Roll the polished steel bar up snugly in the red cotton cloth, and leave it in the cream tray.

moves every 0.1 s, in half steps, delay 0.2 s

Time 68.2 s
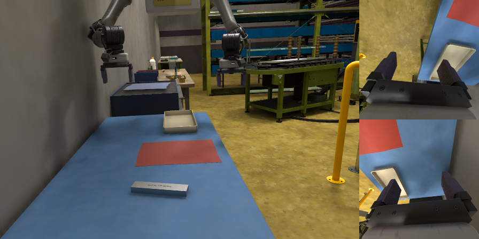C517 R433537520500600500400500495094e399485594 L552548538500600500400500494094e573499617

hold
B503500503
B511500512
B523500524
B534499536
B544498546
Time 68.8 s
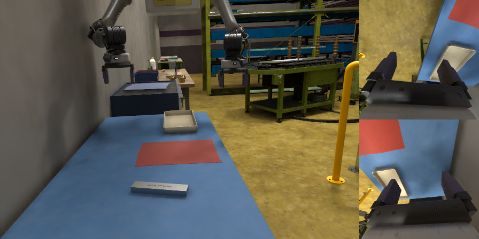C517 R437537516500600500400500492094e400485591 L555549537500600500400500492094e574499617

B552496554
B558493560
B562490564
B564487566
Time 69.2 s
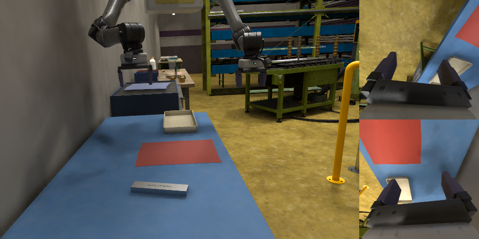C517 R460537490500600500403500478094e411485562 L574548528500600500403500477094e580499610

B562484565
B558482563
B552481558
B545481551
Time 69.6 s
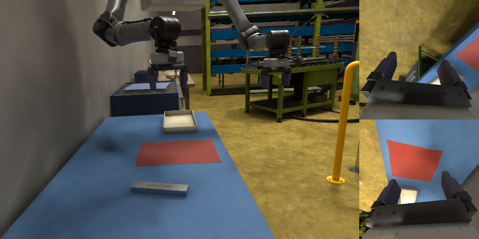C517 R492537458500600500409500459094e431485520 L597548518500600500409500459094e587499601

B536483542
B526486532
B516490521
B507496509
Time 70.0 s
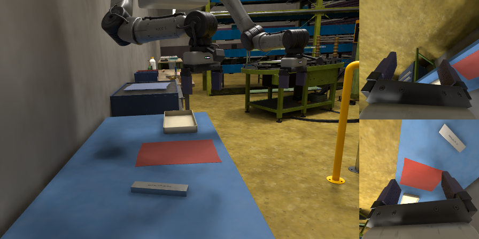C517 R516536440500600500416500446094e448485490 L611548515500600500416500446094e589499594

hold
hold
hold
hold
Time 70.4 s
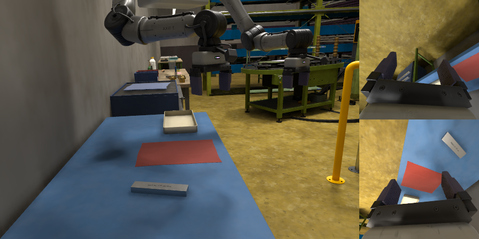C517 R520537438500600500417500444094e453485483 L613548515500600500417500444094e589499593

hold
hold
hold
R500506500e500506500 L500506500e500506500
R500518500e500518500 L500518500e500518500
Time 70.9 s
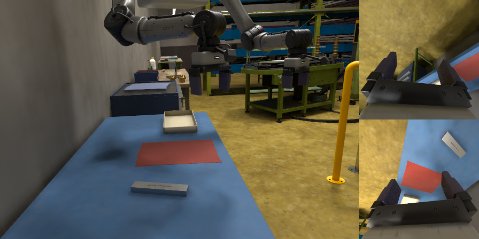C517 R520537438500600500417500444094e452485483 L612548515500600500417500444094e589499593

R500530500e500532500 L500530500e500532500
R500542500e500540500 L500542500e500540500
R500550500e501544502 L500550500e498542500
R500550500e501542502 L500550500e498542500
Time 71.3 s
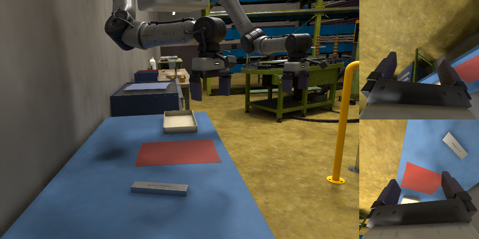C517 R520542438500600500417500444094e452489483 L613554515500600500417500444094e589502593

R500544500e500542500 L500544500e500540500
R500542500e500542500 L500542500e500542500
R500542500e500542500 L500542500e500542500
R500542500e500542500 L500542500e500542500
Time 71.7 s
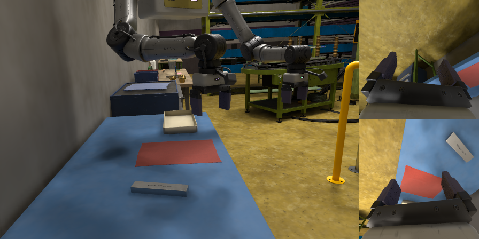C517 R520552438500600500417500444094e453498484 L613564515500600500417500444094e589511593

R500540500e498542500 L500540500e500542500
R500540500e500542500 L500540500e500542500
R498542500e500542500 L500540500e500542500
R500542500e500542500 L500542500e500542500
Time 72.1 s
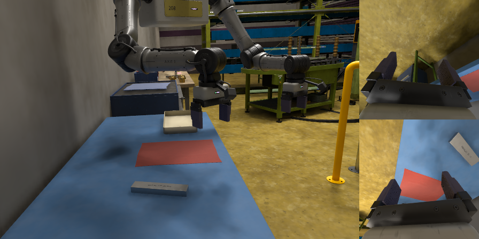C517 R520562438500600500417500444094e453508484 L613573515500600500417500444094e589521593

R500540500e500542500 L500542500e500542500
R500536500e498540500 L500538500e500542500
R500528500e497538497 L500528500e501540502
R500516500e497524497 L500514500e503526503
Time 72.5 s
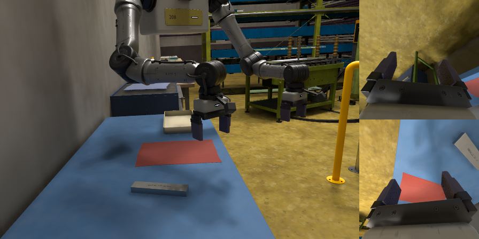C517 R520571438500600500417500444094e453517484 L613583515500600500417500444094e589530593

L500504500
hold
hold
hold
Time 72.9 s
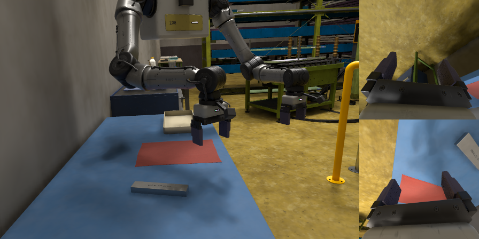C517 R520573438500600500417500444094e452522483 L613585515500600500417500444094e590536593

hold
R497502497500506500500
R491504494500514500500
R485504492500524500500
R482506490500532500496
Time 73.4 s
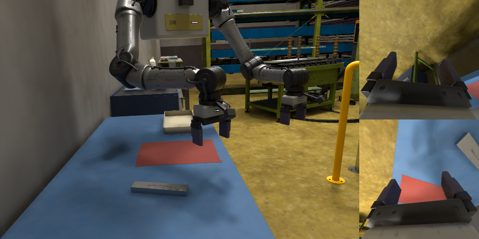C517 R520574437500600500416500445094e452522483 L613585515500600500417500444094e589536593

R480506487500534500500
R480506487500534500494
R480508489500536500500
R480508489500536500500
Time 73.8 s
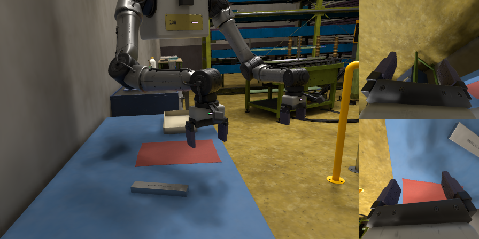C517 R516575435500600500406500465091e451523484 L612585515500600500417500444094e589536593

R478508487500536500500
R478506487500534500496
R480506489500534500500
R480508489500536502500
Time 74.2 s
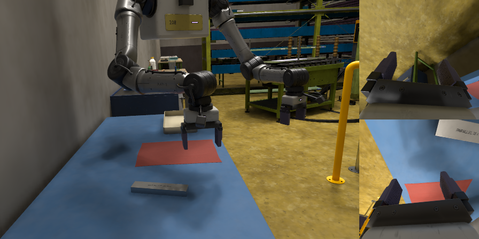C517 R511576433500600500400500491088e450524486 L612585515500600500417500444094e589536593

R480508487500536502500
R480506487500536500496
R478506487498534500500
R478508487498534500500
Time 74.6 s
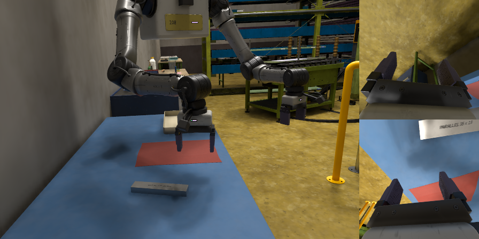C517 R507578430500600500402499518084e449526487 L613585515500600500417500444094e589536593

R480508489500536500500
R480506489500536500497
R478506487500534500500
R478508487500534500500
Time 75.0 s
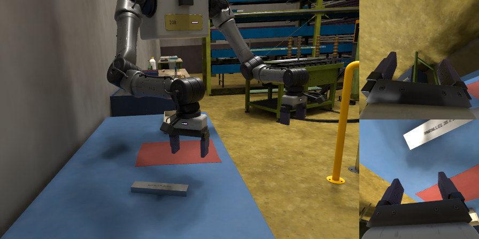C517 R503579427500600500410500544080e448527488 L612585515500600500417500444094e589536593

R480506487500536500500
R480506489500536500496
R480508489500534500500
R480508489500534500500
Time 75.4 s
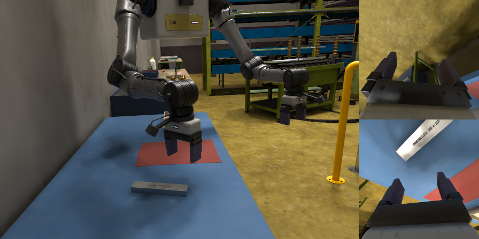C517 R498581424500600500425500567077e448527489 L612585515500600500417500444094e589536593

R480506487500536502500
R480506487500536502496
R480506487500534500500e497498497
R478508489500534500500e495498497
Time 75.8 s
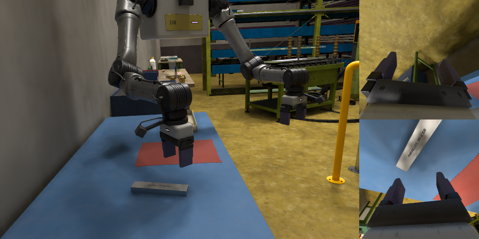C517 R493582422500600500446500584073e449528489 L612585515500600500417500444094e589536593

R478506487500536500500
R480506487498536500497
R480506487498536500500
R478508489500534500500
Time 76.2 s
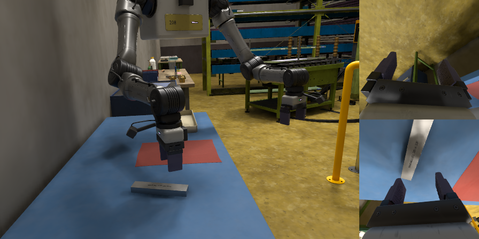C517 R489584419500600501471499596069e448527489 L612585515500600500417500444094e589536593

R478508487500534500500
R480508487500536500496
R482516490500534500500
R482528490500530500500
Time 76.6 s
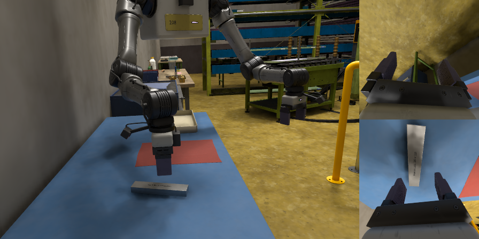C517 R484586416500600500497500600066e449527489 L612585515500600500417500444094e589536593

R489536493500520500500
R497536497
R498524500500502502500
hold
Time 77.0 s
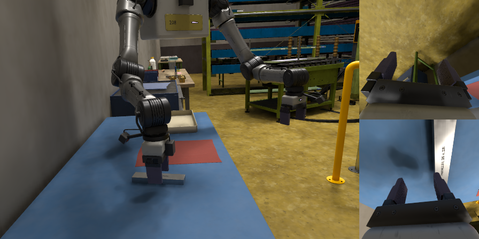C517 R481591414500600500519499598062e451526488 L612585515500600500417500444094e589536593

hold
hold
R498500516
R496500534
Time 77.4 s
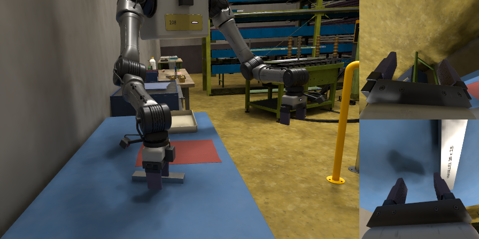C517 R480594414500600500520500598062e452526487 L612585515500600500417500444094e589536593

R491502557500498498500
R490500570
R492500560e458530550
R495502540e472516532
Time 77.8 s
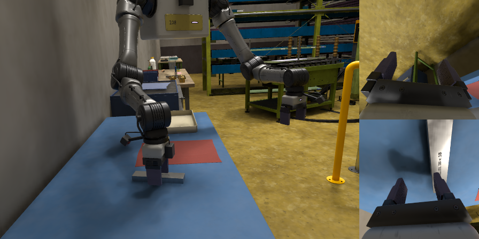C517 R480594421500600500519500598062e447531494 L613585515500600500417500444094e589536593

R498500518500500500500
R501500506
hold
hold
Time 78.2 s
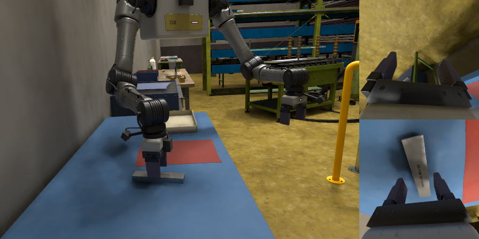C517 R478594430500600500519500598062e441536502 L612585515500600500417500444094e589536593

R499508504500498500500
R500516508
R501522506
R500520502
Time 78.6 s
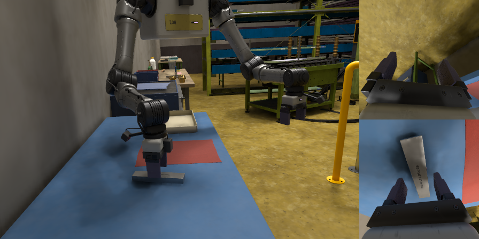C517 R478595431500600500518500598062e441536502 L612585515500600500417500444094e589536593

R500518500
R500518500
R500512500
hold
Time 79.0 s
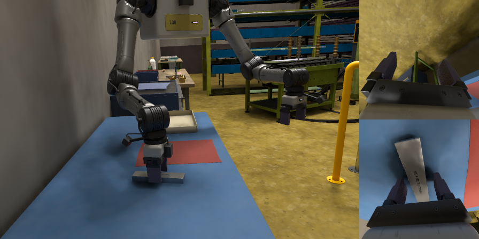C517 R478599432500600500518500598062e442537503 L612585515500600500417500444094e589536593

hold
hold
R500500500500500500460
R500500500500500500460
R500500500500500500460
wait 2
R500500500500500500463
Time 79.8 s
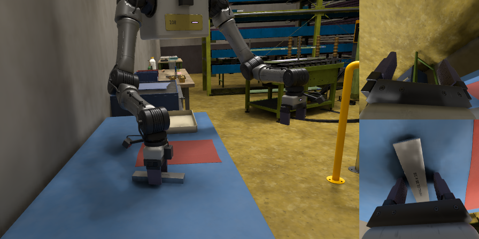C517 R478600432500600500518500598062e442537503 L612585515500600500417500444094e589536593

hold
hold
hold
hold
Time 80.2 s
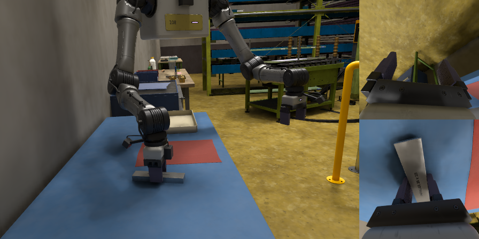C517 R478600431500600500518500598035e442537503 L612585515500600500417500444094e589536593

R500496500
R500478500
R500458498 L500500500500502500495
R503446503500498500500 L499500498500512500500
R507442516500496502500 L499498496500522500489
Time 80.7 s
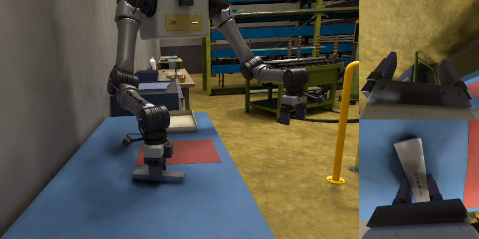C517 R478598432500600500518500598035e442537503 L613586515500600500417500444094e589536593

R509462531500496500500 L500498500500530500500
R512486538500496500500 L498500500500536500483
R511498540500494500500 L499500498500536500500
R512496538500494500500e486508523 L499498498500536500494
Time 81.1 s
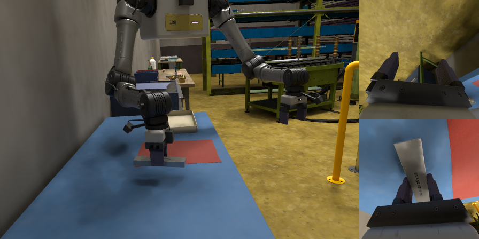C517 R480589437500600500516500599035e438538506 L612585515500600500408500460082e591535594

R512494538500496500500e486508523 L499498498500536500500
R512496538500496500500 L499498498500536500494
R511496540500494500500 L498498500500536500500
R511496540500494500500 L496498499500536500494
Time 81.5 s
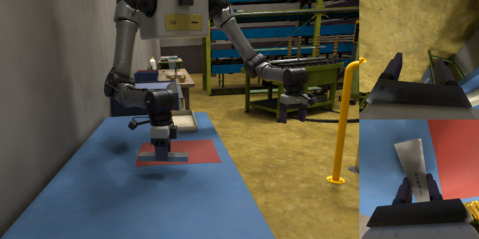C517 R482590446500600500512500599035e436540512 L612585515500600500401500487067e594533594

R511496540500494500500 L497500497500536500500
R511496540 L499498496500536500494
R512494538500496500500 L499498498500536500500
R511496540502494500500 L498498500500536502494
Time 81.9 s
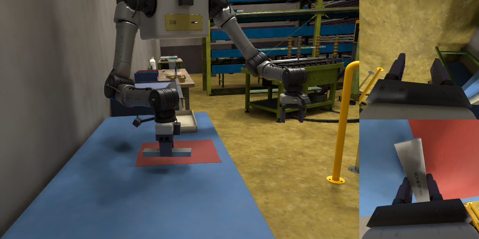C517 R485590455499600500507500600035e434543518 L611585515500600500401500514055e597531594

R511496540500494500500 L498500500500536502500
R511496540500494498500 L499498498500536500493
R512496538 L497498497500536500500
R510496537500496500500e492504519 L497498497498536500494
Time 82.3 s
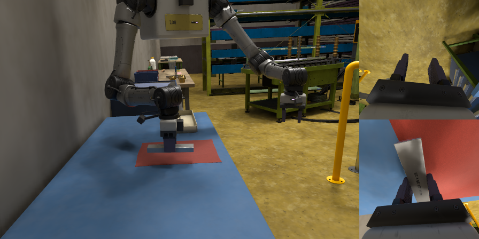C517 R487590464500600500504500600035e433544524 L611585514500600500409500541043e600530595

R511496540500494500500e490502518 L499500498500536500500
R509496539500494500500 L500500500500536500494
R512498538500496500500 L499498498500534500500
R510504535500496500500 L499498498500534500496
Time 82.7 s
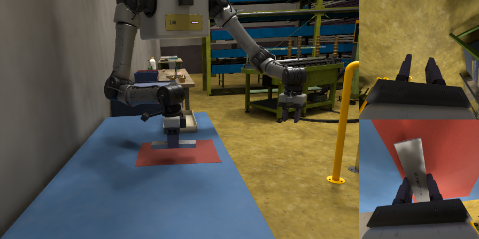C517 R489590473500600500500500600035e431545529 L610584514500600500424500565030e602528595

R507520524 L499498498500528500500
R504528509500498500500 L500500500500518500500
R501518502 L500500498500508500500
hold
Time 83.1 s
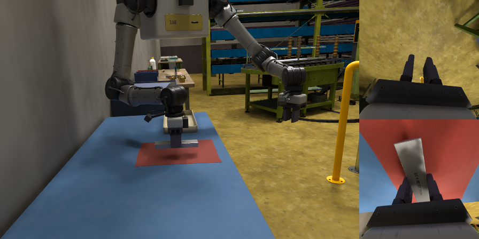C517 R491593479500600500497500600035e431546534 L610584514500600500440500580024e604526595

hold
hold
R499506498
R497516495
R499518498
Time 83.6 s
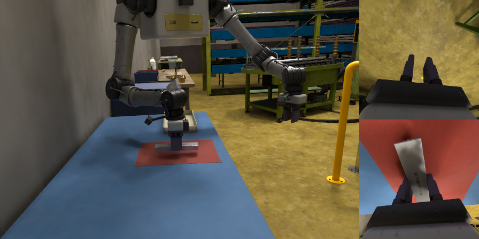C517 R491595479500600500497500600035e431546534 L610584514500600500442500582024e604526594

R500514498
R500506498
R500498498
hold
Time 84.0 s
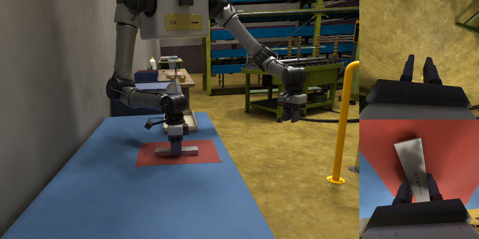C517 R491600479500600500497500600035e432546535 L610584514500600500442500581024e604526594

hold
R500500500500500500515
hold
L500500500
hold
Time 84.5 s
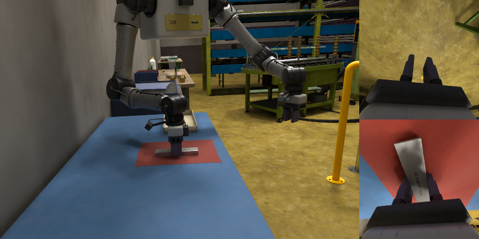C517 R491600479500600500497500600035e432546535 L610584514500600500442500581024e604526594

hold
hold
R500498500
R500488500
R500476500
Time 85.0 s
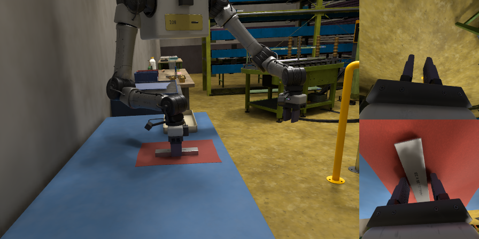C517 R491600479500600500497500600050e432546535 L610584514500600500442500581024e604526594

R500464500e491498494
R500458500e490496491
R498462500
R500474502
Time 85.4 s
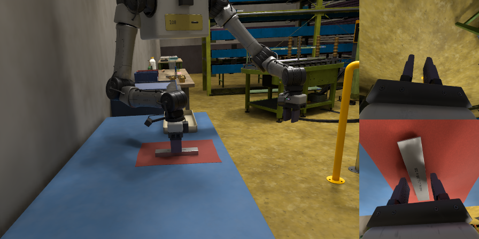C517 R491595479500600500497500600050e431546534 L610584514500600500442500581024e604526595

R500488502
R500496500
hold
hold
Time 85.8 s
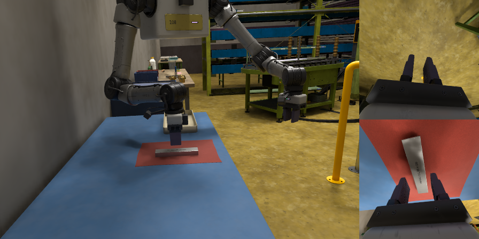C517 R491589479500600500497500600050e430546533 L610584514500600500442500581024e604526594

hold
R502500500 B500500499
R504500499 B500500498
R508500500 B500500496
R510500500500498500500 B500500494
R510500500500496500500 B500500493
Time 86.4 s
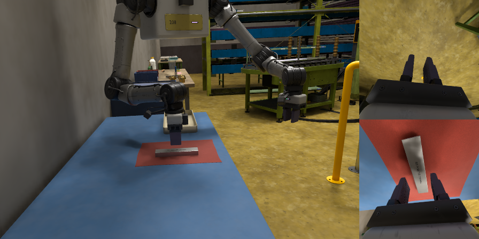C517 R491589479500600500497500600050e430546533 L610584514500600500442500582024e604526594

R513500499500496500500 B500500492
R516500500500496500500 B500500490
R520500501500496500500 B500500488
R520500501500494500500 B500500487
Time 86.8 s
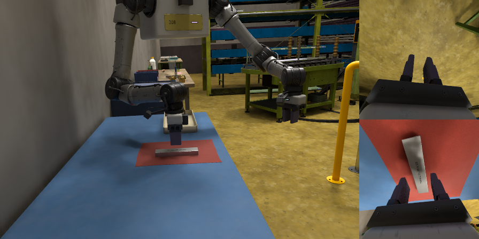C517 R491589479500600500497500600050e431546534 L608584511500600500444500583024e604526592

R523500499500494500500 B500500486
R525500500500494500500 B500500485
R527500500500492500500 B500500484
R529500501500492500500 B500500482
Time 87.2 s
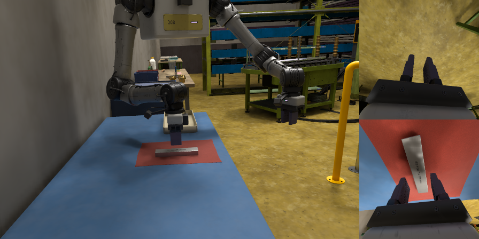C517 R491589479500600500497500600050e432546535 L605584507500600500447500585024e604526587

R531498501500492500500 B500500481
R531498501500492500500 B500500480
R533500500500492500500 B500500479
R535500500500492498500 B500500478
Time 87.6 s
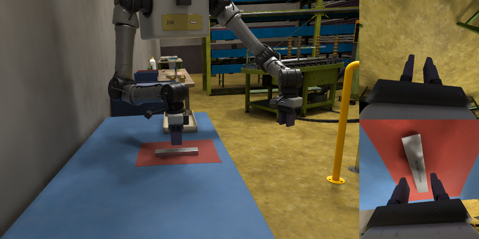C517 R492589479500600500496500600050e433546536 L600584501500600500452500588024e604526581

R535500500500492498500e518498484 B500500478
R535500500500490500500 B500500478
R537500500500490500500 B500500477
R538500503500490500500 B500500476
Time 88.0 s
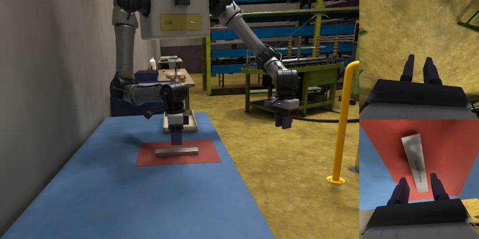C517 R492589479500600500497500600050e435546537 L594584494500600500458500591024e603526574

R539500501500490500500 B500500476
R539500499500490500500 B500500476
R539500501500490500500 B500500476
R539498501500490500500 B500500475
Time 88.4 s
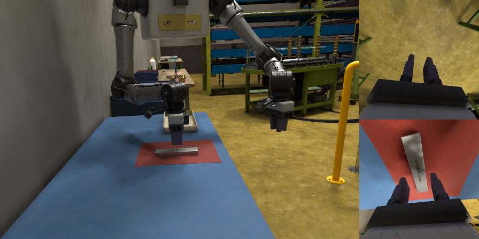C517 R492589479500600500496500600050e436546538 L587584487500600500464500593024e602526566

R539500501500490500500 B500500476
R539500501500490500500 B499500476
R537500500500490500500 B500500476
R536500502500490500500 B500500476
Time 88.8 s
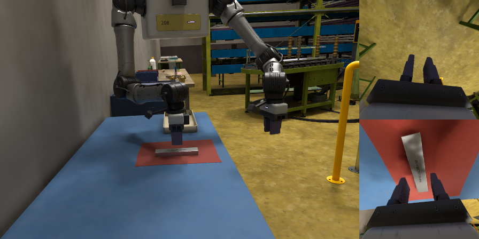C517 R492589479500600500496500600050e438546540 L579584480500600500472500596024e600526558

R537498498500492500500e518496486 B500500478
R535500500500492500500 B500500478
R534500502500492500500 B500500479
R533498501500492500500 B500500479
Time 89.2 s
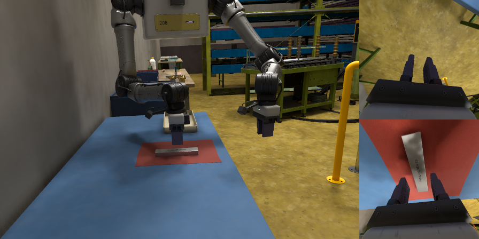C517 R492589479500600500496500600050e440545541 L571584474500600500478500598024e597526550

R531500501500492500500 B500500480
R529500501500492500500 B500500481
R529500501500492500500 B500500483
R527500500500492500500 B500500484
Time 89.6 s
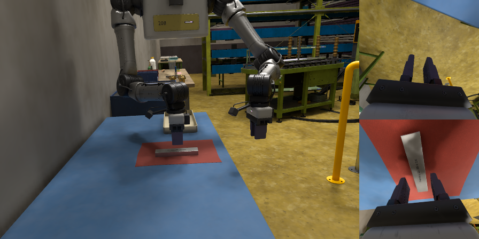C517 R492589479500600500496500600050e441544542 L563584469500600500485500599024e594526544

R525500500500494500500 B500500485
R522500501500494500500 B500500486
R520500501 B500500487
R516500500500496498500 B500500488
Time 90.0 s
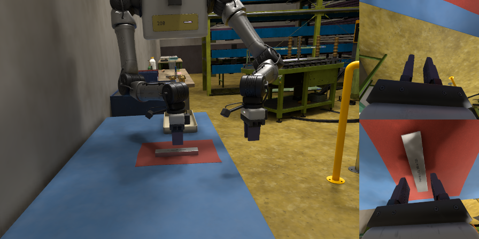C517 R493589479500600500496500600050e443543543 L557584466500600500490500599024e592526539

R515500499500496498500 B500500490
R512500501500496500500 B500500492
R512500501 B500500494
R508500500500498500500 B500500495
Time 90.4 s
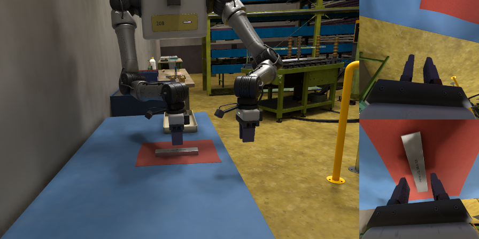C517 R492589479500600501496499600050e443542544 L552584463500600500493500600024e590526535

R506500499 B500500496
hold
hold
hold
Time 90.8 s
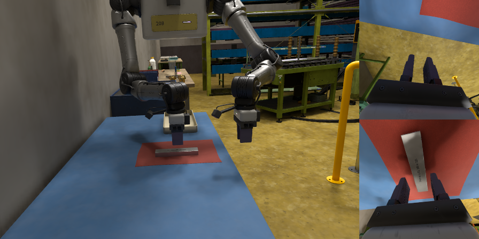C517 R493589479500600501496499600050e444542544 L550584462500600500495500600024e589526533

hold
R484500488500500500496 L482504498
R465502473500500500488 L460508497
R439502455 L432514494500502500500
R425504443500502500479 L415518494
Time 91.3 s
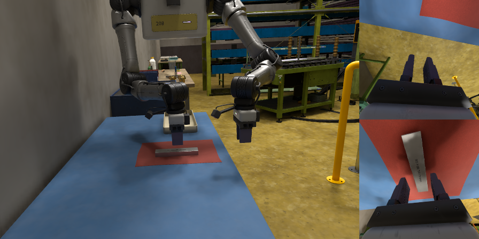C517 R492589478500600501496499600050e443542544 L549585462500600500495500600024e588526533

R416504437 L405520494500502500500
R420506440498500500490 L407522493
R433520452 L425532495500502502500
R455536465 L449542496
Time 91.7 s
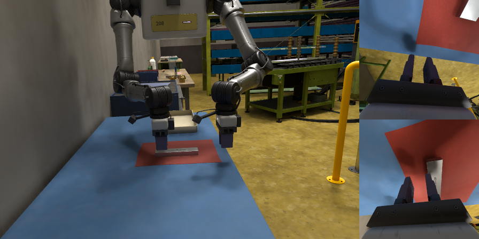C517 R477590467500600501497499600029e437540537 L532588461500600500496500600024e575528529

R479542483 L477546501
R495534495 L492538500
R502520500 L500522500
hold
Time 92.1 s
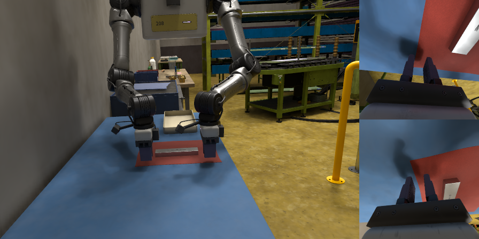C517 R466597458500600500497500600024e433537532 L520597460500600500497500600024e564529526

R500500500
hold
R498502501500502500500 L500502502
R496510501 L498510501
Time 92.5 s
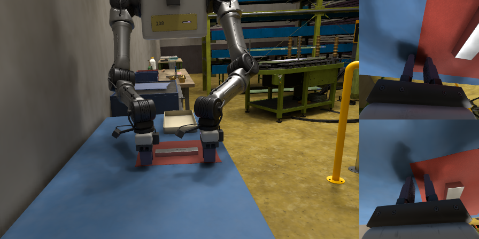C517 R466599458500600500497500600024e434537532 L520599460500600500497500600024e562530526

R494520501 L494518501500500498500
R496524501 L494522501
R496522499 L498522501
R497520503500500502500 L501520506
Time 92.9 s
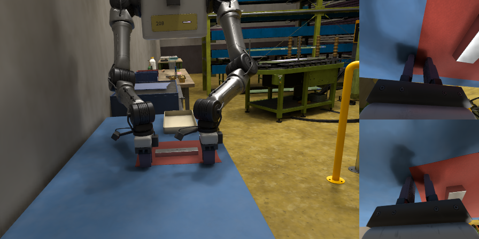C517 R465602458500600500497500600024e434537532 L519601460500600500497500600024e561530526

R496514507 L502516509
R496510509 L503512507498500500500
R496508507 L503508507
hold
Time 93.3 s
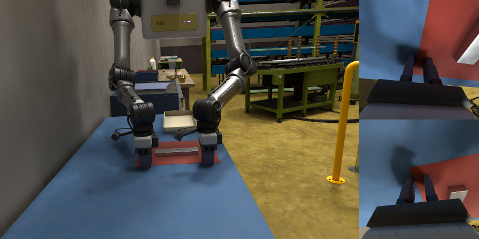C517 R465602458500600500497500600024e435536531 L519601459500600501497499600024e559529525

R496508507500500500490 L503508507498500500488
R497508512500500500490 L502508511
R496510516500500500490 L503508515500500500476
R498510518 L502508519
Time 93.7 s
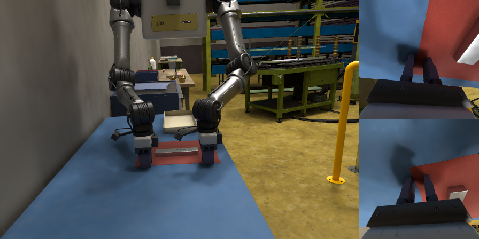C517 R465602458500600500497500600024e434537532 L519601460500600499498501600024e560530526

R498510518500500502491 L502508519
R499510512500500502493
L501510504
L501510504
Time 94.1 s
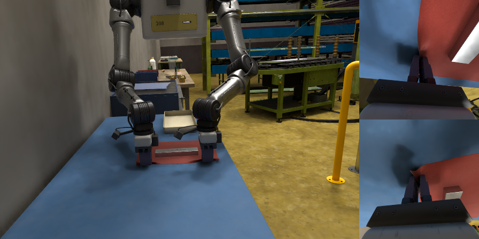C517 R465602460500600500497500600005e434538534 L519601462500600500498500600003e562531527

hold
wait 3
R497496514498500500500 L501496513498500500500
R497482522492500500500 L501480521492498498500
R499464531484500500495 L501466531486498499500
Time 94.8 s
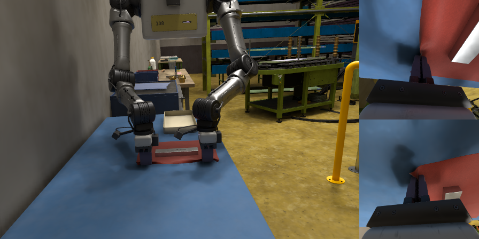C517 R465601461500600500497500600003e434538534 L519601462500600499498501600002e562531528

R500456535478500499500 L502458535480500499500
R499466541473500500500 L501466541473500500500
R498478545471500499500 L498478543469500499500
R500494543469500499500 L498494543469500499500
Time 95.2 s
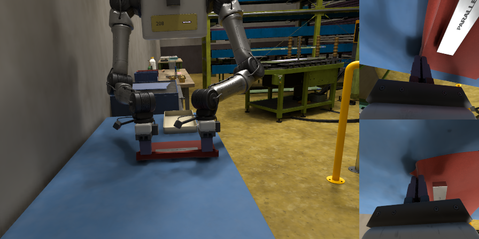C517 R465594468500599486498514599003e428543545 L519594469501599487497513599002e570534535

R499506541467500499500 L499506541469500499500
R499518539469500499500e473510570 L501518539469500499500
R500526537471500499500e479506563 L500526537471500499500
R500526527477500501500e488504551 L498528528477502501500
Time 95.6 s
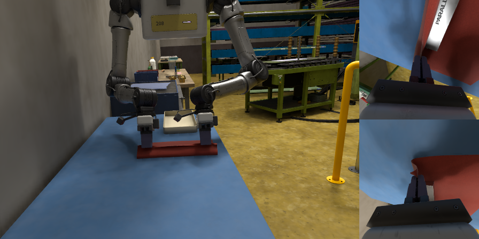C517 R464593477501593464498536593002e422547562 L519593478502593464497536593002e578538546

R500522518484500500500 L499522520484502500500
R500514508 L500512510
hold
L500502500
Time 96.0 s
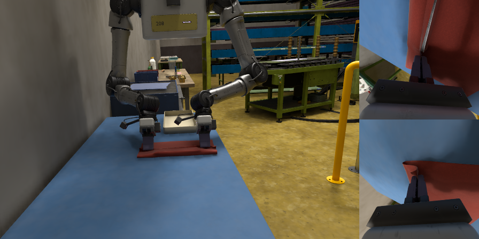C517 R464598482501587450498550587002e419548572 L518598484501587450498550587002e581540556

hold
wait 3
R498502501500500500512 L500502500500500500512
hold
hold
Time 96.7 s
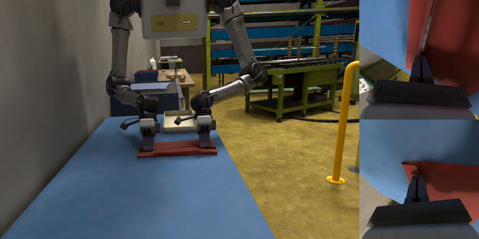C517 R464598483501587450498550587002e419548573 L518598484501587450498550587002e581540556

R500500500
hold
hold
R501500506504500501500 L501500506504500499500
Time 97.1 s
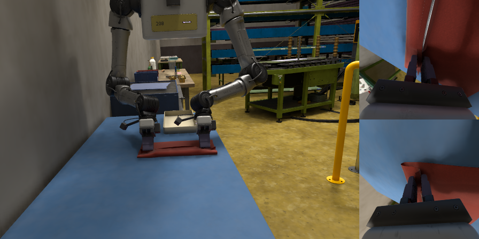C517 R464599483501587450498550587014e419548573 L518598484501587450498550587014e581541556

R499500520512500501500 L499502520513500499500
R499496531520500501500 L499498531520500501500
R498488534525500500500 L498490534524500502500
R499482533529500501500 L500482533529500501500
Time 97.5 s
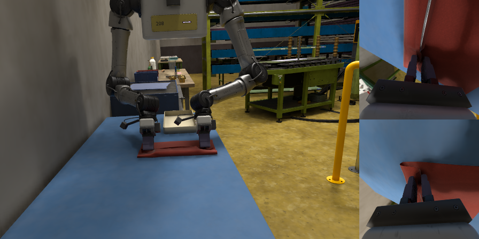C517 R464598485501589454498546589014e419548574 L518598486502589454498546589014e581540556

R500476533531500501500 L499476533531500501500
R502478546533500501506e499498494 L498478543531498501506
R502490568533500501500e495500511 L497488567531500499500
R502504581531500501510 L493504583531500501510
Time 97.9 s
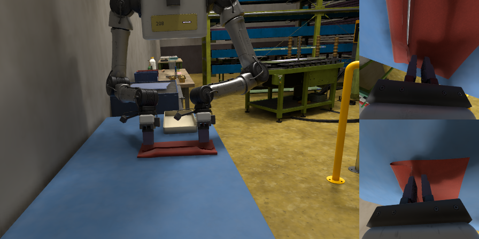C517 R464595492501596473498527596014e419548573 L518595494501596473497527596014e582540555

R503516583529500501500 L493518583529500501500
R502524560520500501500 L497524559520500501500
R499530529 L498530528510500500500
R500526508 L499526506
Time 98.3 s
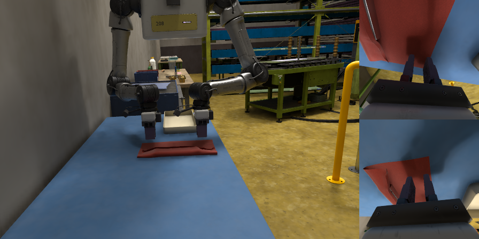C517 R464595508500600496498504600024e419548578 L517595510500600495497505600024e582541559

R500514500502500500500 L498512500
hold
hold
hold
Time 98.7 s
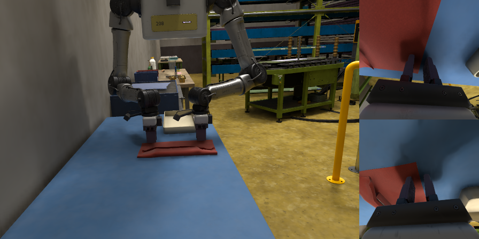C517 R464600512499600500498500600024e420548580 L516600513500600500497500600024e581542561

R500504498 L500504498
R502508492 L500510498
R502510490499498498500 L500516498
R502510492 L500520498
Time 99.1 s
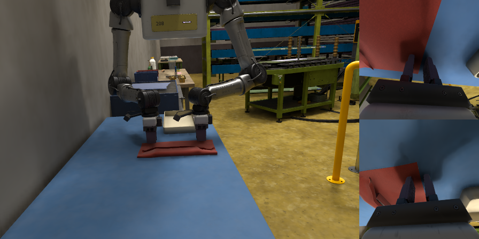C517 R464600512499600500498500600024e420548580 L517600513500600500497500600024e581542561

R500508498500500500500 L502522500
R500506500 L501518502
L501514502
L501510502
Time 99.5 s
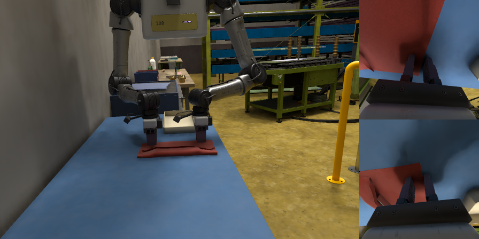C517 R465602510500600499497501600024e420548579 L516601512500600499497501600023e581542561

L501508502
L501508502502500500500
R500504500502500500490 L502508500502500500488
R499504494502500500490 L503508497
R500506490500500500490 L502508490502500500476
R498506489 L503508488
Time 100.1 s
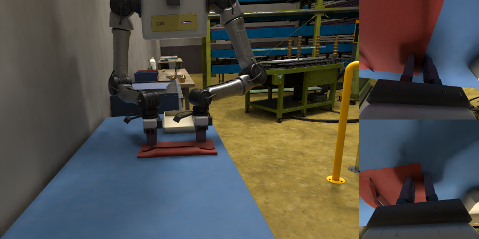C517 R465602510500600500497500600024e420548578 L516601512500600499497501600024e581542561

R500506492 L502508492
R500506498502500500492
R499506504502500500493 L501508504
R499506504500500500493
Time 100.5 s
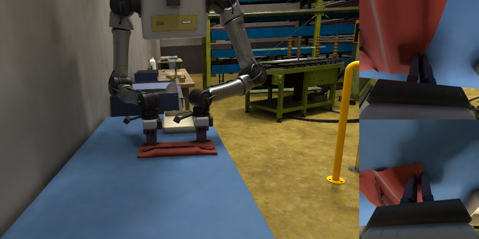C517 R465602507500600499497501600014e421548577 L516601510500600499497501600004e581541559

R499508504500500500493
L501510504
hold
hold
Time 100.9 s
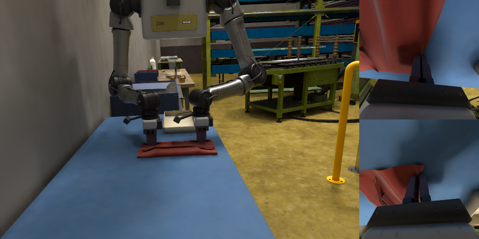C517 R465602507500600499497501600005e421548576 L516601510500600500497500600002e580541559

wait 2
R498490501 L500492498
R497470493504500499500 L502472490
R500442473506502499495 L501444469504500499500
R500426455508502500500 L502426449506502499500
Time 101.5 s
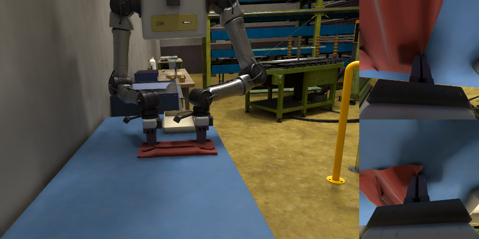C517 R465600507500600500497500600003e421548576 L517600509499600500497500600002e581541559

R500428438510500500500 L501426433510502500500
R501440426514500501500e519488408 L501440424515500499500
R502462414516500502500 L500460414516500500500
R502482406518500500500 L502482406516500500500
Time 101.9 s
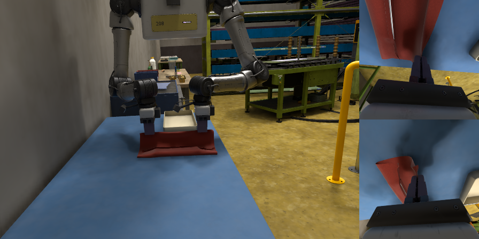C517 R465585497500600506497494600002e424548567 L517585498500600506498494600002e580539550

R503504408520500501500 L503504408518500500500
R502522414518500500500 L501522416518500500500
R500540428516500500500 L500540428516500500500
R501552443514500501500 L501552443515500499500
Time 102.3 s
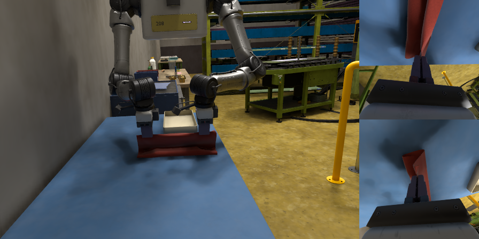C517 R465583477500598521498479598002e431542544 L518583478500598520498480598002e572533533

R501556459510500500500 L502556457510500500500
R501554469506500499500 L501554467506500499500
R499548479 L501548478
R499536485500500500500 L499536485500500500500
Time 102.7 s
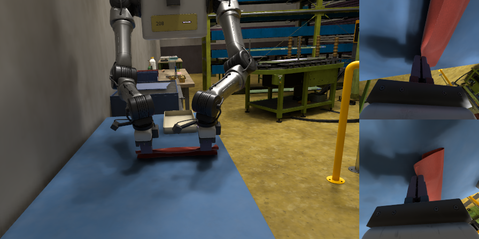C517 R466594465500595531498469595002e438534527 L518594466499595530498470595002e558526521

R499522494 L501520494
hold
hold
hold
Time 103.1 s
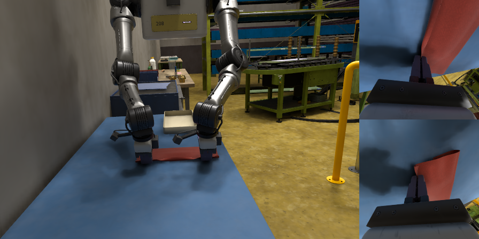C517 R465600462500595532498468595002e442528520 L518600463499595531498469595002e549523517

R500500500500500500512 L500502500500500500512
hold
L500500500
hold
hold
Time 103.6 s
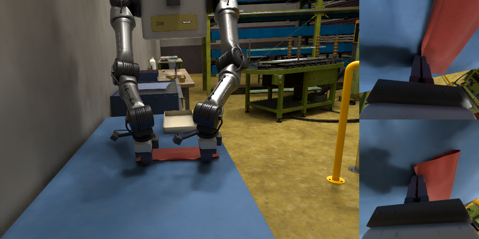C517 R466600462500595532498468595002e442529521 L518600464499595531498469595002e549523517

hold
R500500498 L500500498
R502494484492500500500 L499496485492498500500
R502486472482500500500 L500488473484498500500
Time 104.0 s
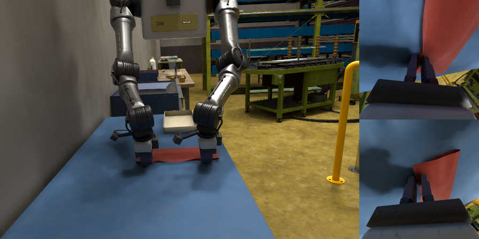C517 R465600462500595532498468595014e442529521 L518600464499595531498469595014e549523517

R501466478475500500500 L501468480480500499500
R500446490475500500514 L497448493476500498514
R494442492478500499500e464524533 L482452514478500499500
R485444484482498500528 L460466532482500500528
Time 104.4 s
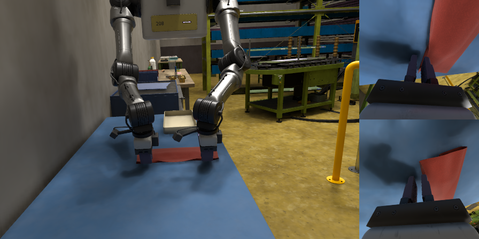C517 R466596458500598521498479598014e440531523 L518597459499598521497479598014e554524518

R474450478487500501500 L443480540488500499500
R475460476492500500528 L440490544492500500540
R477464474494500499500 L441496542494500501534
R477464474494500499523 L440498544496500501538
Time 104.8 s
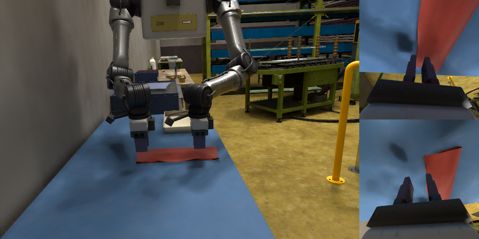C517 R463584455500600507497493600036e433534528 L510588465500600507497493600021e560529525

R477464474494500501500 L441498542496500501500
R477464474496500501507 L443500542494500499522
R485466478496500499500 L458510529
R492470482498500500500 L478526515
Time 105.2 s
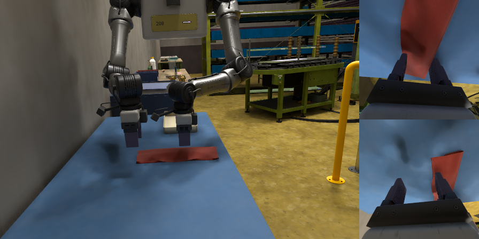C517 R458576449500600502497498600068e430532525 L497588474500600502497498600057e556533530

R499482487 L494524507
L500510502
hold
hold
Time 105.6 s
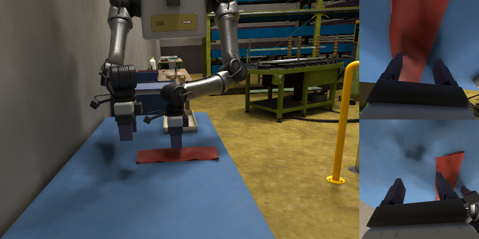C517 R456570445500600500497500600070e429530522 L492591478501600501497499600070e552534532

R500500500 L500510502498500501500
L499522506
L501528506
L500528502
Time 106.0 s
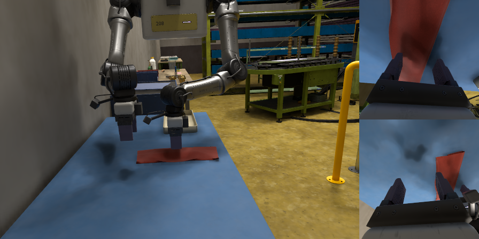C517 R456570445500600500497500600070e429530522 L491592478500600500497500600070e552535532

L500526500
L500522500
L500514500
hold
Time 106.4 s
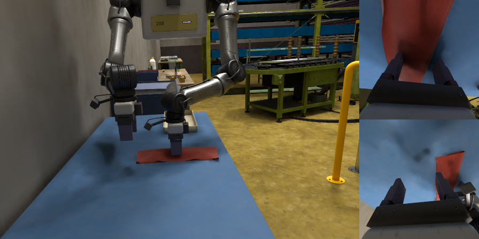C517 R456570445500600500497500600070e429530522 L491598479500600500497500600070e550535533

hold
hold
L502500500500502500460
L502500500500502500460
L500500500500500500460
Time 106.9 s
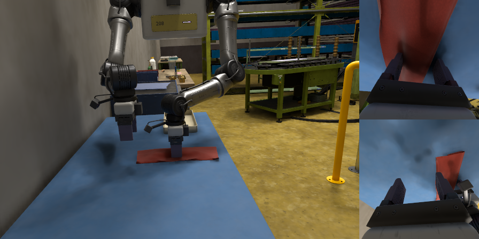C517 R456570445500600500497500600070e429530522 L491600479500600500497500600070e550535533

hold
L500500500500500500460
L500500500500500500462
hold
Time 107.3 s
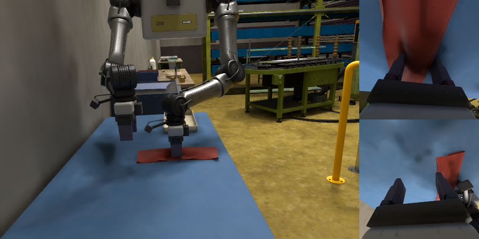C517 R456570445500600500497500600070e429530522 L491600479500600500498500600056e550535533

hold
hold
hold
L500490500
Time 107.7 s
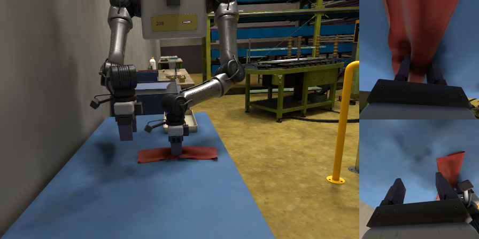C517 R456570445500600500497500600070e429530522 L491600479500600500498500600037e550535533

L500468500
L498438500
L499406498
L497394505502496500500
L493396521504490499500
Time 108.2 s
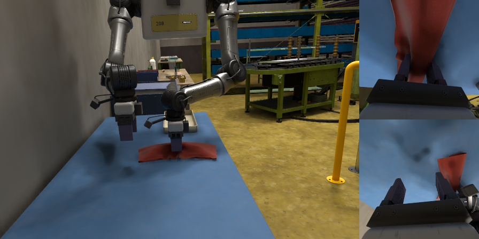C517 R456570445500600500497500600070e429530522 L491594480500600500497500600037e552535533

L486418542508482500500
L480446561512474501500
L475472572516468502500
L475488572516466504500
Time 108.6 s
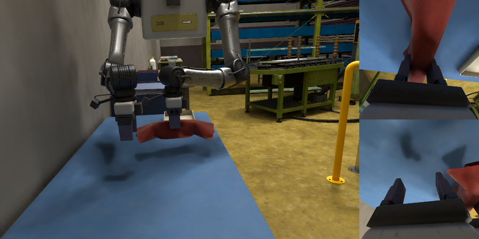C517 R456570445500600500497500600070e429530522 L490573484499600504490496599037e555535533

L475496572515468506500
L475498572515468506500
L475498572515468508500
L475496572515468508500
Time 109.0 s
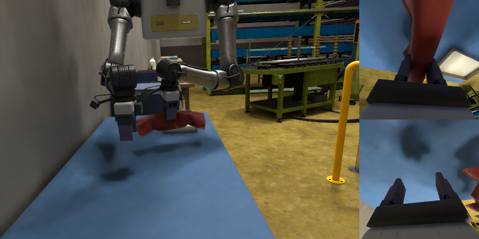C517 R456570445500600500497500600070e429530522 L485570500494599515466484593037e550541543

L473496570515468508500
L473496570514468509500
L473496570514466511500
L473496570512466511500
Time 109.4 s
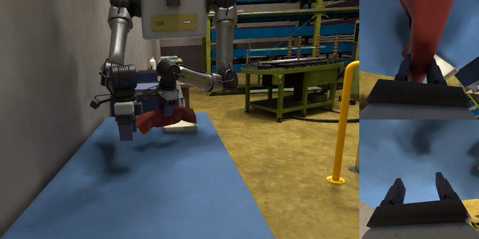C517 R456570445500600500497500600070e429530522 L479571516484596523446472579037e547546557

L473496570511468513500
L473496570511468513500
L474496568509468512500
L472494567509468514500
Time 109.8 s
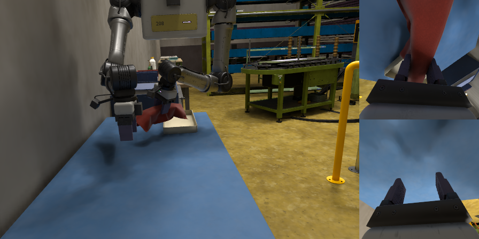C517 R456570445500600500497500600070e429530522 L473571532470592526431460560037e544549575

L473494570508468516500
L473496570508468516500
L474496568507468516500
L474496566505466515500
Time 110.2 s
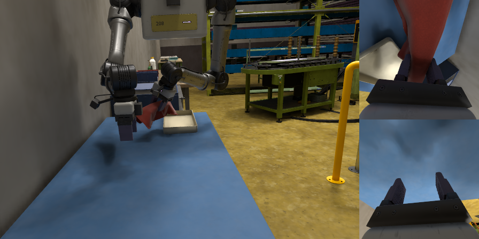C517 R456570445500600500497500600070e429530522 L467570547454586523423449539037e543548595

L474496566505466515500e498464604
L474494568502468517500
L474496566502468517500
L477500564502468519500
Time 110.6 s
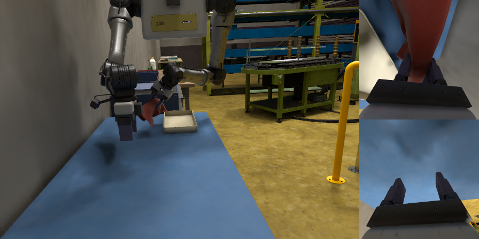C517 R456570445500600500497500600070e429530522 L461570562440579513423439516037e543542617

L484510552500476518500
L495526530499486514500
L502526509500494510500
hold
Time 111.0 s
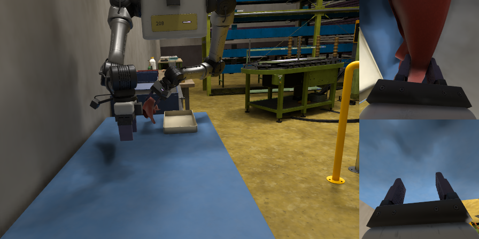C517 R456570445500600500497500600070e429530522 L456572576429570499430429499037e545533635

L500498498
hold
L502498500
hold
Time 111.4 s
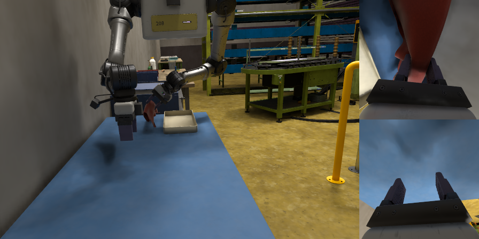C517 R456570445500600500497500600070e429530522 L456575577426567497433426497037e547533636

hold
L500496500
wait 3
L512512501
L527526500500500502500
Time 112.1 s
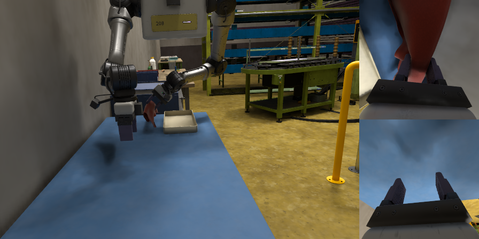C517 R456570445500600500497500600070e429530522 L456576577426567497433426497037e548533636

L547524501
L559512502
L565506503
L565506503
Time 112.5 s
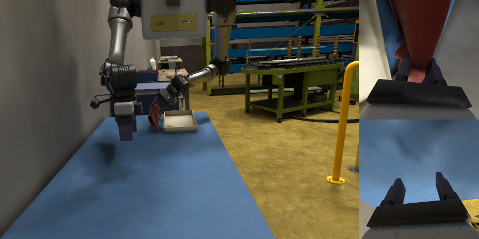C517 R456570445500600500497500600070e429530522 L464580577426567497433426498037e553533634

L557518501500498492500
L545532502502500484500
L533534501501500478500
L529532501501500471500
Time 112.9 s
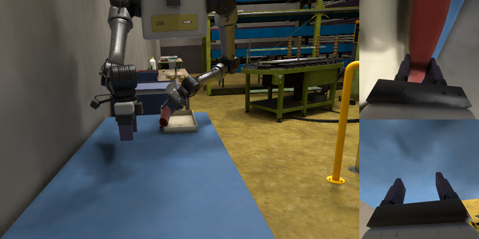C517 R456570445500600500497500600070e429530522 L477584577429570497430429497037e565532635

L524526502501500469500
L520522501501500469500
L516518500501500467500
L514514501501500467500
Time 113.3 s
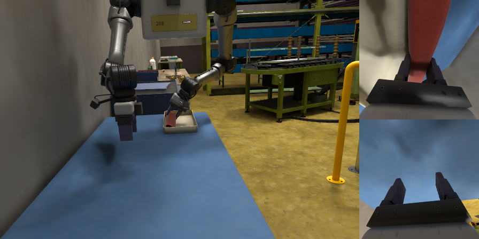C517 R456570445500600500497500600070e429530522 L483592578446584498416446497037e562531637

L510512500501500467500
L508510500501500467500
L506508499501500467500
L506508501501500467500
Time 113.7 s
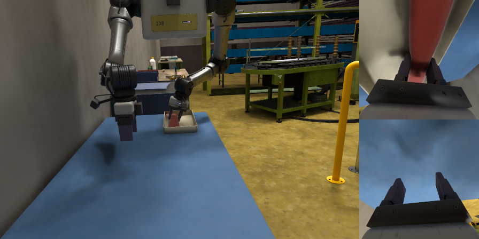C517 R456570445500600500497500600070e429530522 L485596578470595499405470496037e552531638

L508510500501500467500
L508510500501500471500
L506508499500500484500
hold
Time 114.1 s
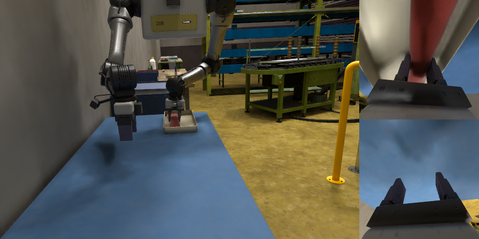C517 R456570445500600500497500600070e429530522 L486597578495600500400495495037e542530638

hold
L502494500
hold
hold
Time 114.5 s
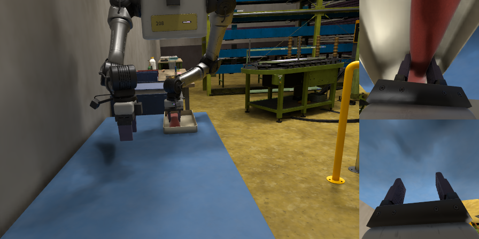C517 R456570445500600500497500600070e429530522 L487597578500600500400500495037e539531637

hold
hold
L500494500
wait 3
L500502500500500500519
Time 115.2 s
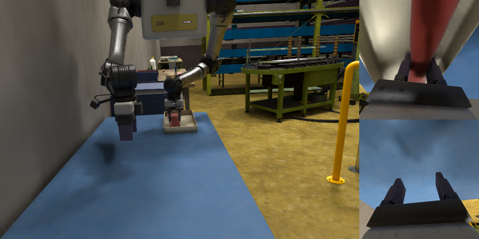C517 R456570445500600500497500600070e429530522 L487597578499600500400499496037e539530637

hold
hold
hold
hold
hold
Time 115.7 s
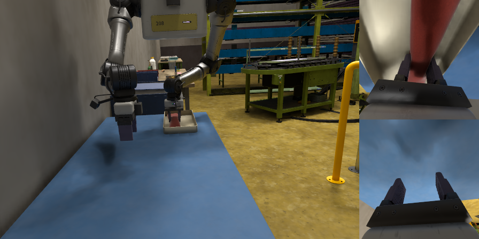C517 R456570445500600500497500600070e429530522 L487597578499600500400499496037e539530637

hold
hold
L500498500
L502486500
L504470501
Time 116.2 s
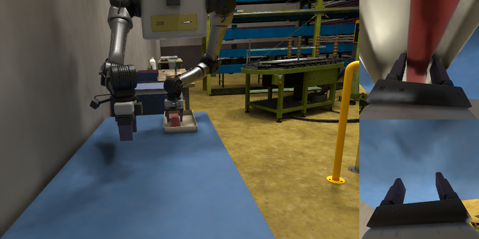C517 R456570445500600500497500600070e429530522 L487597578499600500400499495056e539530637

L504444501500500508500
L502422500500502518500
L504412501500502527500
L502414500499500531500
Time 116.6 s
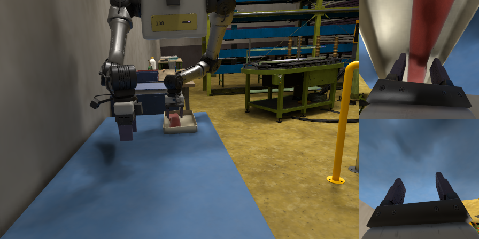C517 R456570445500600500497500600070e429530522 L487590578496600500400496495056e540529640

L500430500500500527500
L498450501500500518500
L498474500
hold
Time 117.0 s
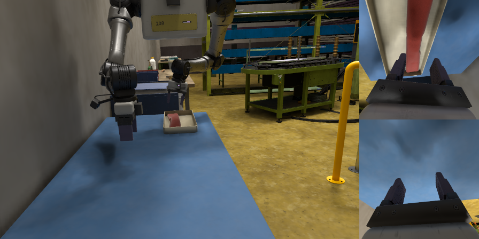C517 R456570445500600500497500600070e429530522 L488572578476597499403476496056e545525645

L498500500500500502500
hold
hold
hold
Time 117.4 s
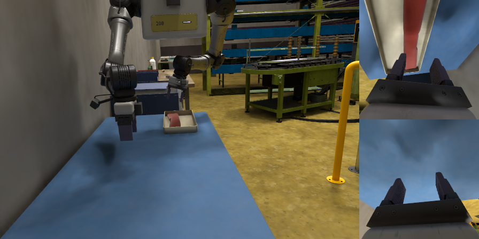C517 R456570445500600500497500600070e429530522 L487569578472596499404472496056e546524646

hold
hold
hold
hold
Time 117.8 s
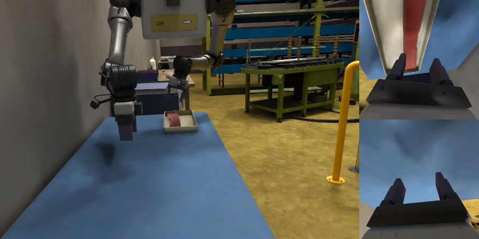C517 R456570445500600500497500600070e429530522 L487569578472596499404472496056e546524646

hold
hold
hold
hold
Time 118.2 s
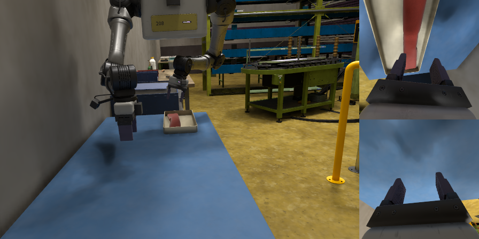C517 R456570445500600500497500600070e429530522 L487569578472596499404472496056e546524646

done
